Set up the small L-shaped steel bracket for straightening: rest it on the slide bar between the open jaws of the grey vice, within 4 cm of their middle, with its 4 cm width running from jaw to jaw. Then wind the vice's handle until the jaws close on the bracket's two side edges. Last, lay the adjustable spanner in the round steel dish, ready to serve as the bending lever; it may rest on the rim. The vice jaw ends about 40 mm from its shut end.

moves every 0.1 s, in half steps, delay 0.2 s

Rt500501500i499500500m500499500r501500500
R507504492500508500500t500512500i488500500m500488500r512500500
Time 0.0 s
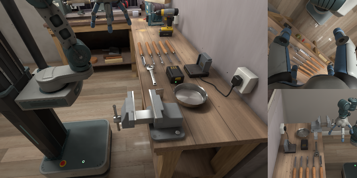C541 R469553438500600500492500600160t500407658i593500658m500593658r407500658e412513401

R518512480500520500500
R537526462500540500500t500511499i489500499m500489499r511500499
R555538441500562500500t500510499i490500499m500490499r510500499
R569546428500576500500t500511500i489500500m500489500r511500500
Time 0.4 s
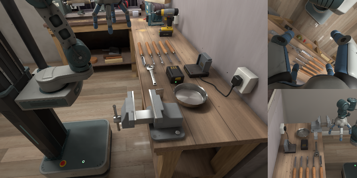C541 R471555435500600500503500600146t500418658i583500658m500583658r417500658e412513401

R575548421500582500500t500513500i488500500m500488500r512500500
R577550420500584498500t500513500i488500500m500488500r512500500
R577552420500584498500t500512500i488500500m500488500r512500500
R577554420500584498500t500512500i488500500m500488500r512500500
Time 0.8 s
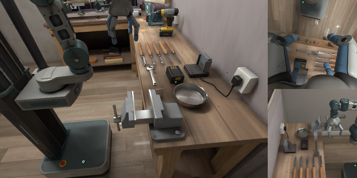C541 R485564420499600500555500584120t500432657i571500658m500571658r430500658e416512402

R577554418500584498500t500512500i488500500m500488500r512500500
R577550418500584498500t500512500i488500500m500488500r512500500
R577550420500584498500t500512500i488500500m500488500r512500500
R577552420500586498500t500512500i488500500m500488500r512500500
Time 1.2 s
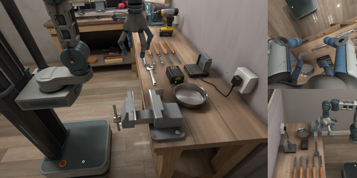C541 R501575403499600500593501537091t500447657i557500658m500557658r443500658e428511402

R577552420500586498500t500512500i488500500m500488500r512500500
R577550420500582498500t500512500i488500500m500488500r512500500
R574548423500578498500t500512500i487500500m500487500r513500500
R561540438498566498500t500512500i487500500m500487500r513500500
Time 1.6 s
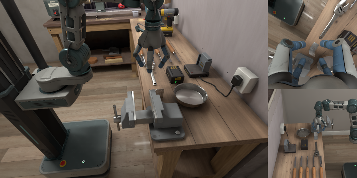C541 R517586386499600500597501476062t500462657i543500658m500543658r457500658e445513398

R544528456498548498500t500505500i487500500m500487500r513500500
R526516476500528498500t500504500i494500500m500494500r506500500
Rt500502500i495500500m500495500r505500500
Rt500508497i490500496m500490496r510500496
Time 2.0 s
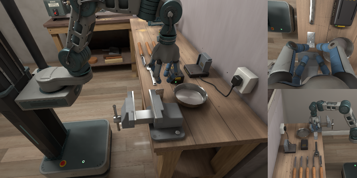C541 R529594374499600500578501438036t500473658i528500658m500528658r472500658e459519392

R500498502t500502499i497500499m500497499r503500499
Rt500499500
R500510498i503500502m500503502r497500502
R498526498t500498501
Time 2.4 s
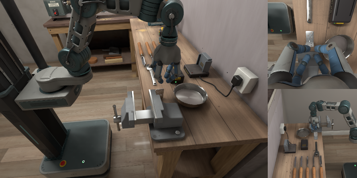C541 R529594374499600500577501436025t500478656i522500656m500522656r478500656e460520391

R493544497500502500500m500501501
R492556493
R492556493500502498500
R493548495t500501500i498500500m500498500r502500500
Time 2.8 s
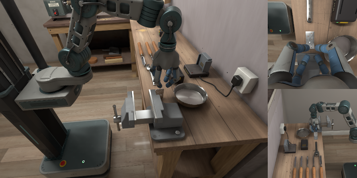C541 R528601373500600500576501435030t500475657i525500658m500525658r475500658e460520391

R495530497t500505500i494500500m500495500r506500500
R498512498m500495500
Rt500505500i494500500m500494500r506500500
Rt500505500i494500500m500494500r506500500
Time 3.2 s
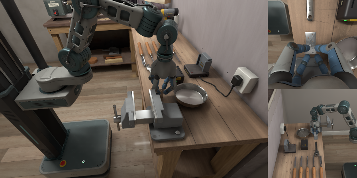C541 R527609372500600500576500435025t500478657i522500658m500522658r478500658e461521391

Rt500505500i494500500m500494500r506500500
Rt500505500i494500500m500494500r506500500
Rt500505500i494500500m500494500r506500500
Rt500505500i496500499m500494499r506500499
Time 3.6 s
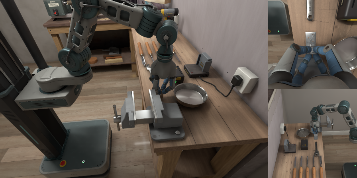C541 R527609372500600500576500435012t500484657i515500658m500515658r485500658e461521391

Rt500507496i487500493m500488493r512500493
Rt500519487i469500478m500470478r530500478
Rt500528478i456500461m500457461r543500461
Rt500529477i455500458m500456459r544500458
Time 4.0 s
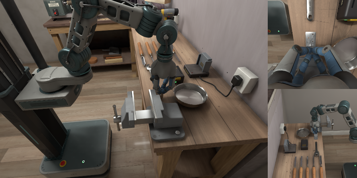C541 R527609372500600500576500435006t500487657i512500658m500512658r489500658e461521391

Rt500528479i456500459r543500459
hold
Rt500527480r543500460
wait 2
R500488500
R500470500
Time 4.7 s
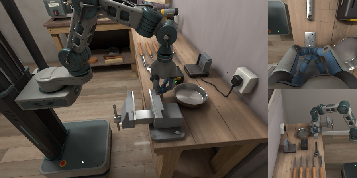C541 R527609372500600500576500435002t500489655i510500657m500510656r490500657e461521391

R496440493
R492412483
R486394472
R482388465
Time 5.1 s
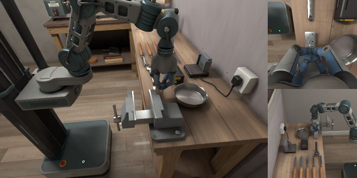C541 R527600371500600500576500435002t500489655i510500657m500510656r490500657e459520391

R475400448500500502500
R464420426
R454448406e476494446
R447474395e471494432
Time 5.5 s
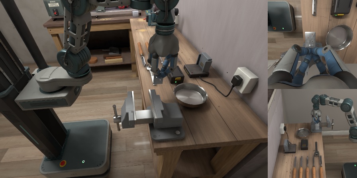C541 R522579362500600500576500435002t500489655i510500657m500510656r490500657e455517388

R447494393e474498436
R448506397e482500453
R456510417e491500469
R469504441500500500500e495502478
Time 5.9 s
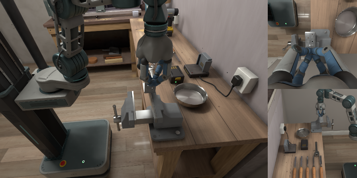C541 R511574340500600500576500435002t500489655i510500657m500510656r490500657e449516375

R485500466e499502488
R495498487e501502496
R500498498e502502500
Re502500502
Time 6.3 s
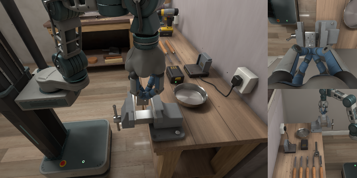C541 R506575330500600501576500435002t500489655i510500657m500510656r490500657e447517370

hold
hold
R500502502
R500518500500498500500e509502514
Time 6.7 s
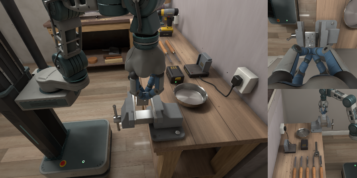C541 R506575329500600501576500435002t500489655i510500657m500510656r490500657e447517370

R500536500500496500500
R498552500500496500500
R495562497500496500500t500526481i456500459r543500459
R498562498500496500500
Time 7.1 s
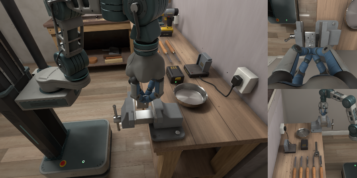C541 R506580330500600501577500436002t500489655i510500657m500510656r490500657e448517373

R498554500498496500500
R498538500
R498522498500500500500t500520487i464500472m500465472r535500472
R500510500t500507496i486500492m500487492r513500492
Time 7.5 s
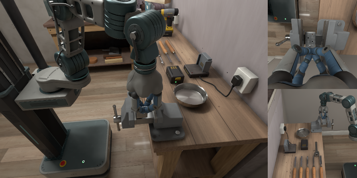C541 R505592329500600501579501438002t500489655i510500657m500510656r490500657e449517373

Rt500499500i501500500m500501500r499500500
Rt500497500i503500500m500503500r497500500
Rt500497500i504500500m500503500r497500500
hold
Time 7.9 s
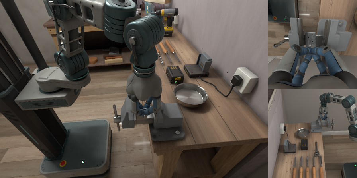C541 R505594329500600501579500438006t500487656i512500657m500512657r488500657e449517373

Rm500501499r499500499
Rt500499499r499500499
R500500500t500498500m500502500
hold
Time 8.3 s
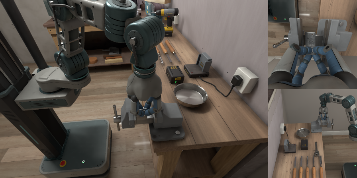C541 R505595329500600501579501438009t500486655i515500657m500514656r486500657e449517373

hold
R500480500m500503501
R495460503502502498500t500498501
R466448513505518487500t500501500m500501500
R432452529512538477500t500501501i502500500m500501501r498500501
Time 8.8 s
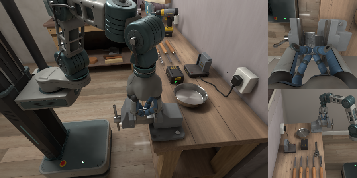C541 R505593329500600501579501438012t500484655i515500657m500515656r485500656e449517373

R401470545517556466500t500500501m500501501r497500501
R385492555522566461500t500498502i502500500m500502501
R380508560526566458500i502500500
R385518555524562460500t500498501
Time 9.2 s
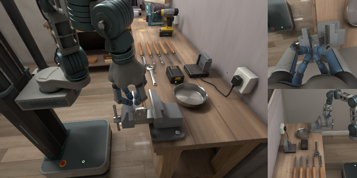C541 R493584334516599505561494421013t500485656i517500657m500517657r484500657e433512381

R408536538518548470500
R431550521514534481500t500499500e539516541
R444562506512522487500e549496502
R450576496507514492500e527478474
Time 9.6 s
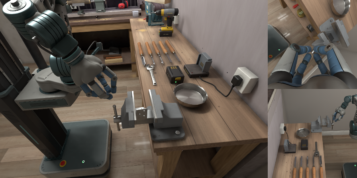C541 R471588345545589505521495402017t500482657i518500657m500518658r482500657e423514403

R453588490504506497500e498476449
R454594487502504500500e478486435
R460588486e472496434
R469570490500502502500e474504446
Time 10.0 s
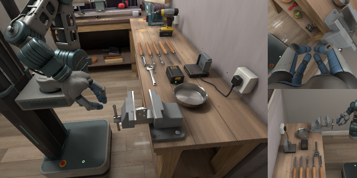C541 R460603345553585504509499400017t500482657i518500657m500518658r482500657e429511398

R478546494500502502500e482506465
R489522496
hold
hold
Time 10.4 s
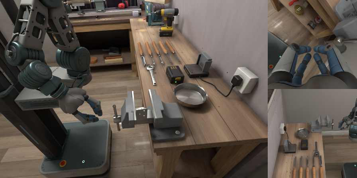C541 R454617343554584504508500400017t500482657i518500657m500518658r482500657e424512386

Rr499500500
Rt500492503i511500504m500508503r488500504
Rt500470507i543500508m500530507r461500508
Rt500447505i570500501m500556505r423500498
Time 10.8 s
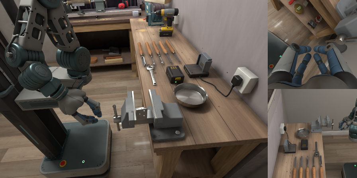C541 R453618342553585504507500400017t500482657i518500657m500518658r482500657e423512385

Rt500441499i584500485m500565498r408500479
Rt500453493i568500475m500550493
hold
Ri519500487r485500488
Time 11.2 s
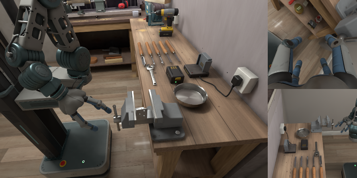C541 R453618342553585504507500400114t500433664i580500662m500565665r416500661e423512386

Ri509500492
hold
R506502491
R512504479r499500499
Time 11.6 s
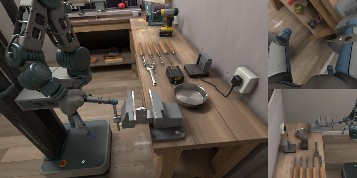C541 R453618342553585504507500400160t500407657i622500640m500592658r378500640e423512386

R509500467e492510481
R506492462e490512484
R505490448
R507496427
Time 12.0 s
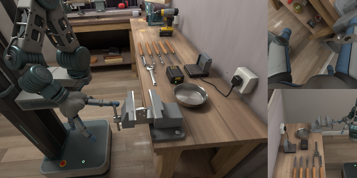C541 R455619338553585504507500400160t500407657i624500638m500593657r376500638e423513382

R506522411i501500499
R508552410
R504582434i501500499
R501604467
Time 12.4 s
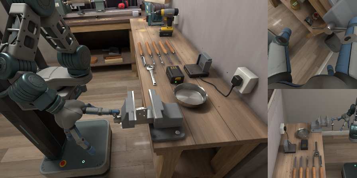C541 R457619325553585505510499400160t500407657i625500638m500593657r376500638e421516372

R498606511
R494596550
R493568585
R493538610i493500508
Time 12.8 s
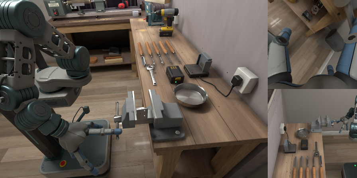C541 R457637318554584504509500400160t500407657i632500630m500593657r376500638e419525354

R493494614i491500509e501472582
R494456609i490500510e506454617
R499420582i491500508e512446634
R502398549e517446627
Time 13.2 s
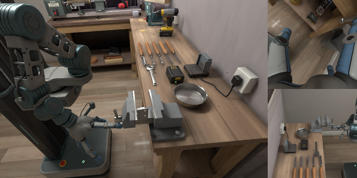C541 R456646336554584504505501400160t500407657i627500635m500593657r376500638e417526360

R504392501i502500498
R508400461
R511426424i514500489
R511454398i518500486
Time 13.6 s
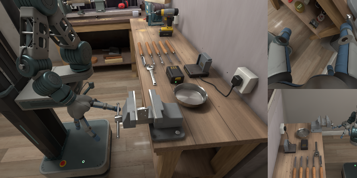C541 R455627346552585504506500400160t500407657i608500650m500593657r376500638e420515384

R511496387i520500485
R509534388i516500488
R504572413i511500490
R503598446
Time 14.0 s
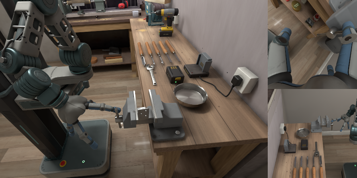C541 R458617329552585504510499401160t500407657i618500643m500593657r376500638e422516377

R500606492i501500499
R498604531i499500501
R496582570i498500502
R492556600i497500504
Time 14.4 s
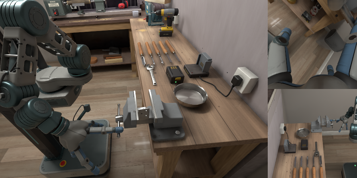C541 R459635317554584504509500400160t500407657i633500629m500593657r376500638e420526357

R493512612i495500505
R494474616i494500506
R497436595i493500507e507444611
R502408569i495500505e512440626
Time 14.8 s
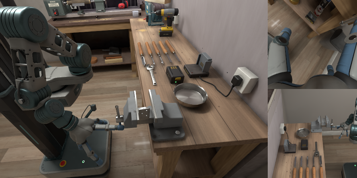C541 R458646333554584504504501400160t500407657i631500631m500593657r376500638e418528359

R505394525i495500504
R507392486
R508410443i503500498
R510434412i510500493
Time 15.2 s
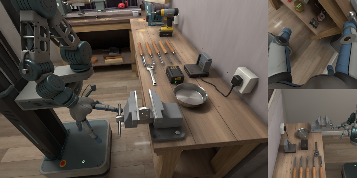C541 R457630346552585503505501400160t500407657i613500647m500593657r376500638e420517382

R512474391i513500491
R510512383i515500489
R507552398i515500488
R505582427i510500491
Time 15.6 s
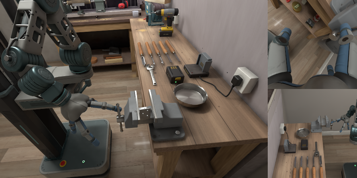C541 R459617332552585505511499401160t500407657i610500649m500593657r376500638e422515379

R502600471i506500494
R500606510i501500499
R497594554i497500504
R496572587i495500505
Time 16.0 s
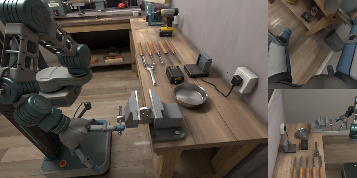C541 R460632317554584504509500400160t500407657i633500629m500593657r376500638e421525359

R494532608i494500506
R496494617i493500507
R498454607i495500505
R500420588i497500503e510438623
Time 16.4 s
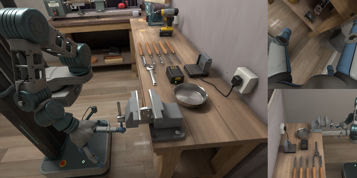C541 R459646327554584504505501400160t500407657i631500631m500593657r376500638e419529358

R504398546i501500499e512444626
R506388509i505500496
R509398463i509500493
R511418428
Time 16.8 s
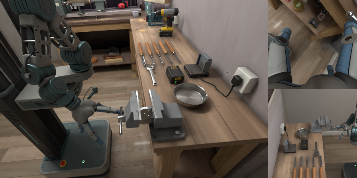C541 R458633346552585503505501400160t500407657i616500645m500593657r376500638e420518380

R512452403i512500491
R513488389i513500489
R511532396i512500489
R506568411i509500492
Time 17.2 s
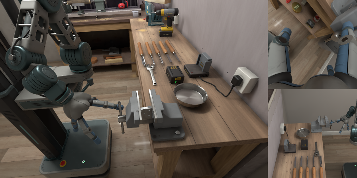C541 R460618335552585504509500400160t500407657i615500646m500593657r376500638e423515382

R504592450i506500494
R501604487
R499592525i500500499
R498570549i499500501
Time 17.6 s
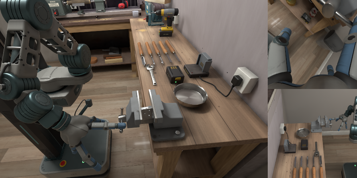C541 R462629317553584505509500400160t500407657i632500630m500593657r376500638e422524361

R497542556i498500503
R497520556i497500504
R499508545498498502500i497500504
R500500537i496500505
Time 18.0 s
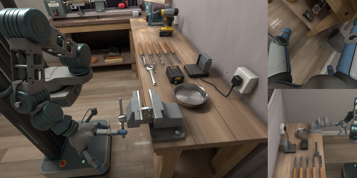C541 R461645324554584504506501400160t500407657i632500630m500593657r376500638e420530356

R502498528i495500506
R503498522i494500507
R501498516i493500507
Ri493500507
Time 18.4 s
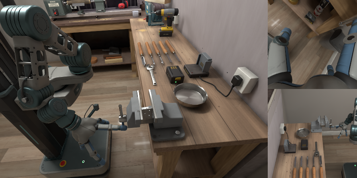C541 R461646330553585503505501400160t500407657i629500633m500593657r376500638e420528359

Ri493500507
Ri493500507
Ri494500506
R503496495
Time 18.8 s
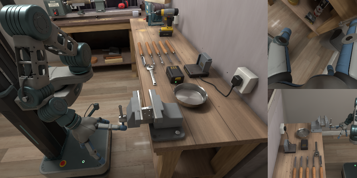C541 R460646331553585503504502400160t500407657i626500636m500593657r376500638e420528359

R503494475
R502490459i496500504
R499486455i501500499
R500490469i503500497e501506494
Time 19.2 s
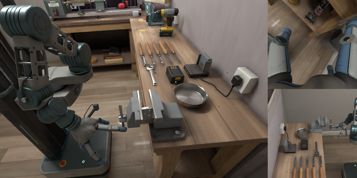C541 R461645329553585504506501400160t500407657i621500641m500593657r376500638e420529358

Ri504500496e501502504
hold
R500498500
hold
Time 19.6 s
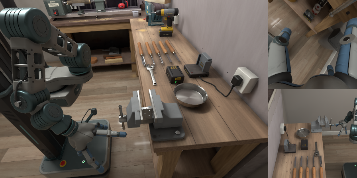C541 R461644322553585504507500400160t500407657i622500640m500593657r376500638e421530356

Ri498500502r503500503
Ri489500509r511500509
Ri478500515r522500515
Ri473500516r526500516
R500500500i479500511r521500512
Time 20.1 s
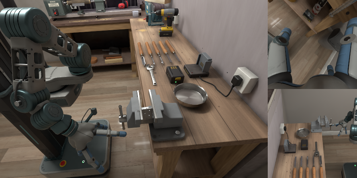C541 R461644322553585504507500400160t500407657i621500641m500593657r379500641e421529357

Ri488500506
hold
hold
R488488511498496502500t500503500i496500500m500496500r505500500
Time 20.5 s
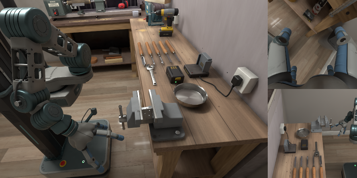C541 R461644322553585504507500400160t500407657i596500656m500593657r404500657e421529357

R477472525497492505500t500512500i487500500m500488500r513500500
R471446549496486509500t500512500m500488500
R476428570495480513500t500511500i489500500m500489500r511500500
R490416586493476516500t500511500i489500500m500489500r511500500
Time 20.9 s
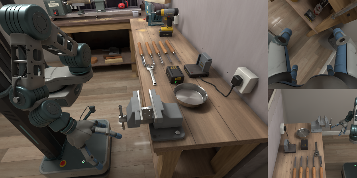C541 R458641325551586504510499400158t500411658i590500658m500589658r411500658e420527360

R503412593493476516500t500512500i489500500m500489500r511500500
R512412596493476516500t500511500i489500500m500489500r511500500
R519414598494476518500t500511500i489500500m500489500r511500500
R529422600494476518500t500511500i489500500m500489500r511500500
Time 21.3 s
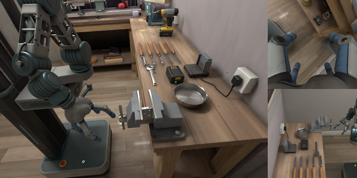C541 R455624341542591506525495403129t500427658i575500658m500575658r425500658e424515386

R544432601493474516500t500511500i489500500m500489500r511500500
R558442600493474516500t500512500i489500500m500489500r511500500
R568452600493476516500t500512500i489500500m500489500r511500500
R578466600495476515500t500512500i488500500m500488500r512500500
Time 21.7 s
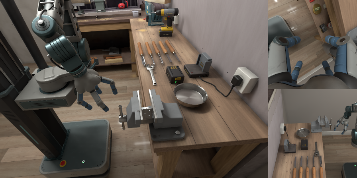C541 R461608362529595507542494409102t500441658i562500658m500562658r438500658e423511416

R586476596495476513500t500512500i488500500m500488500r512500500
R591484591495478513500t500511500i488500500m500488500r512500500
R594488588494480511500t500506500i488500500m500488500r512500500
R596490588494480511500t500504500i494500500m500494500r506500500
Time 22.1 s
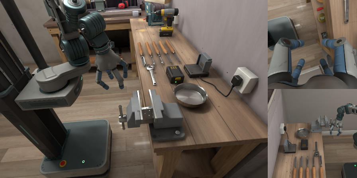C541 R476600383517598506558495418074t500455658i549500658m500549658r451500658e418511425

R596492588494480511500m500498499r502500499
R596498588494480511500t500506499i492500498m500492498r508500498
R598506586496482509500t500501500i497500500m500498500r503500500
R595522580497488507500t500499500
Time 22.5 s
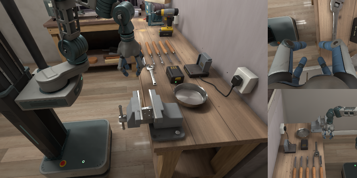C541 R496598401506600503569498428058t500463658i540500658m500539658r460500658e427512423

R586534570498492502500e581538518
R566534551i501500500r499500500
R543526532500498498500
R522514510
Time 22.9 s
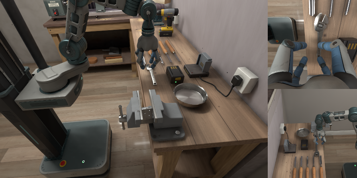C541 R516602418499600500576501435054t500463658i537500658m500537658r463500658e447518425

hold
R500500498
hold
hold
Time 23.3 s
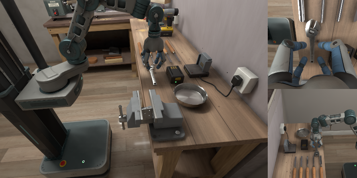C541 R522605423500600500576500436055t500463658i537500658m500537658r463500657e452522426

R500500500
R500510500
R500528500
R500548500
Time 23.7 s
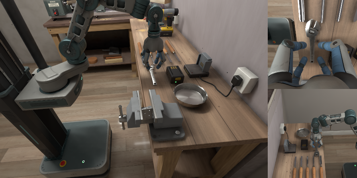C541 R522605423500600500576500436055t500463658i537500658m500537658r463500657e452522426

R498560502
R498556502
R500542502
R500524500t500505500i495500500m500494500r505500500
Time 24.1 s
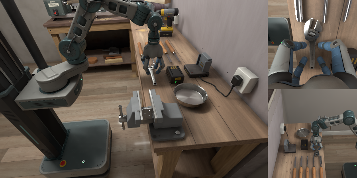C541 R521616423500600500576500436055t500463658i537500658m500537658r463500657e454524426

hold
Rt500505500i495500500r505500500
R500506500t500506500i495500500m500494500r505500500
Ri495500500m500494500r505500500
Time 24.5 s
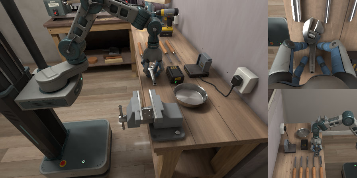C541 R522620423500600500576500436048t500466658i533500658m500533658r467500657e456525426

Rt500506500i495500500m500494500r505500500
Rt500506500i499500500m500494500r505500500
Rt500501500m500494500r505500500
Ri501500500m500494500r505500500
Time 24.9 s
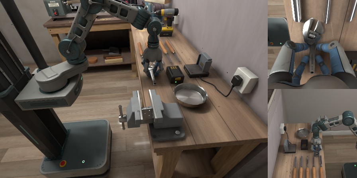C541 R521620423500600500576500436038t500470658i529500658m500528658r472500657e456525426

Rt500508497i489500496m500490496r508500497
Rt500522490i470500485m500473485r527500485
Rt500532482i456500470m500458469r542500470
Rt500531481i456500468m500455465r544500466
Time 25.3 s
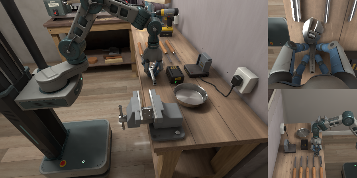C541 R522620423500600500576500435034t500471658i529500658m500524658r475500658e456525426

Rt500526484i460500471m500460469r539500470
Rt500527483i460500470m500459468r540500469
Ri459500469m500459467r541500468
Rt500528482r541500467
R500496500
R500478500
R506446491498498500500
R517416476498496498500
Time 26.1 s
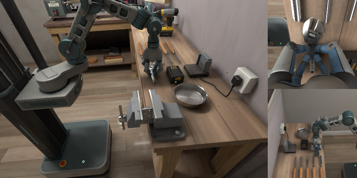C541 R522619423500600500576500435022t500478655i522500655m500520656r480500655e456525426

R535410452495490495500
R551424430491482494500
R561446413486476493500
R568470406484474491500
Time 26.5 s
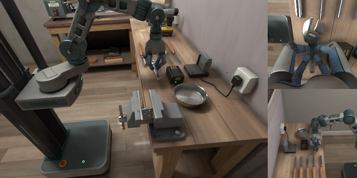C541 R525605418502600498579497438022t500478655i522500655m500520656r480500655e454522424

R571484401481472490500
R571490399481472490500
R573492399483472489500
R572494397483472489500
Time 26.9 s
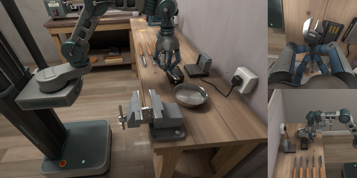C541 R539597398509599488588487455022t500478655i522500655m500520656r480500655e463525417

R571496399483474489500
R568500404485478489500
R558502418488482492500
R543502440492486493500
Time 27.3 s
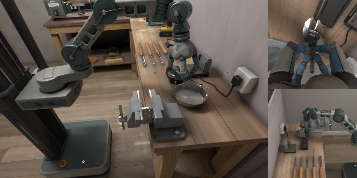C541 R553596379518596480594477473022t500478655i522500655m500520656r480500655e473532406

R526502466495492495500
R510498488
hold
hold
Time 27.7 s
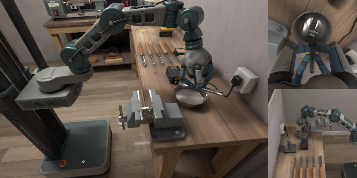C541 R564597363525594476595471487022t500478655i522500655m500520656r480500655e480538398

hold
R502514500500500502500
R504530497503500504500
R505544495505502505500
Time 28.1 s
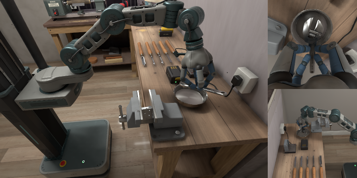C541 R564597363526593475595470487022t500478655i522500655m500520656r480500655e480538398

R503546493505502505500
R503540495508500507500
R503532495510500508500
R505524495510500508500
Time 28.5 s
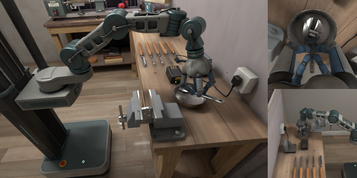C541 R565606362522595478596475486022t500478655i522500655m500520656r480500655e482542396

R503516495509500506500
R502506498
hold
R500500502
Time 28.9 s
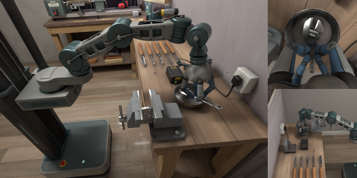C541 R566611361517597485597481484022t500478655i522500655m500520656r480500655e486549391

hold
hold
R502502500t500527483r540500468
Rt500519489i469500480m500469478r530500479
Rt500502498i492500495m500493494r507500495
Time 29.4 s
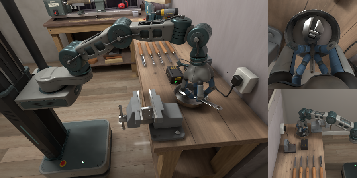C541 R566611361517597485597481484022t500478655i522500655m500520656r480500655e486549390

R500500500t500489502i510500502m500513501r488500501
Rt500486503i514500503m500516502r485500502
Rt500485504i515500504m500518504r483500504
Rt500493502i513500503m500509502r491500502
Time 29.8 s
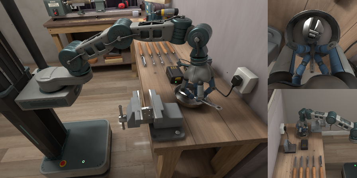C541 R566611361517597485597481484025t500477654i523500655m500521654r479500654e486549390

Rt500499500i504500500m500502500r496500501
R500498498t500502500i499500500m500499500r497500501
R498484500i497500499r497500501
R493464506t500494500i504500500m500506500r489500501
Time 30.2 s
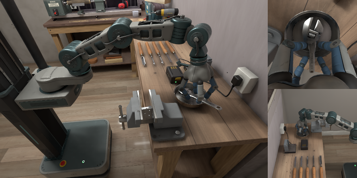C541 R566611362517597485597481484053t500463658i538500658m500536658r467500657e486549391

R484442510t500482500i517500500m500518500r479500500
R472426512t500477500i523500500m500524500r476500500e481460498
R452418514r483500500e454424493
R432418514e429404503
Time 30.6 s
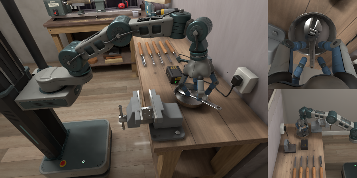C541 R564604362517597485597480484064t500458658i541500658m500541658r458500658e485546391

R422420516e423412514
R426426520
R441444512
R458462507
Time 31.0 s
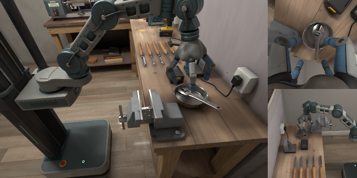C541 R552587366518597485597480484099t500441658i559500658m500559658r441500658e473529392

R478484505
R492498502
hold
hold
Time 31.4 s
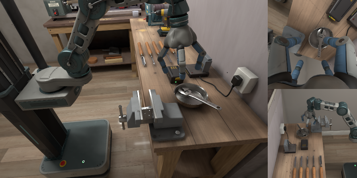C541 R543578368517597485597480484099t500441658i559500658m500559658r441500658e465522394

R500500500
hold
hold
hold
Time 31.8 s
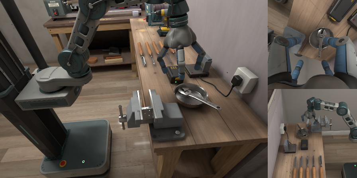C541 R543578368517597485597481484099t500441658i559500658m500559658r441500658e465522394

hold
hold
hold
hold
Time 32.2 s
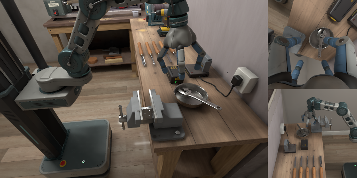C541 R543578368517597485597481484099t500441658i559500658m500559658r441500658e465523394

hold
hold
hold
hold
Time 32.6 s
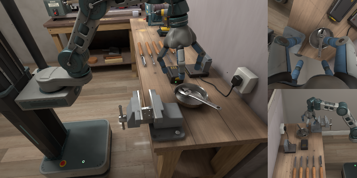C541 R543578368517597485597481484099t500441658i559500658m500559658r441500658e465523394

done
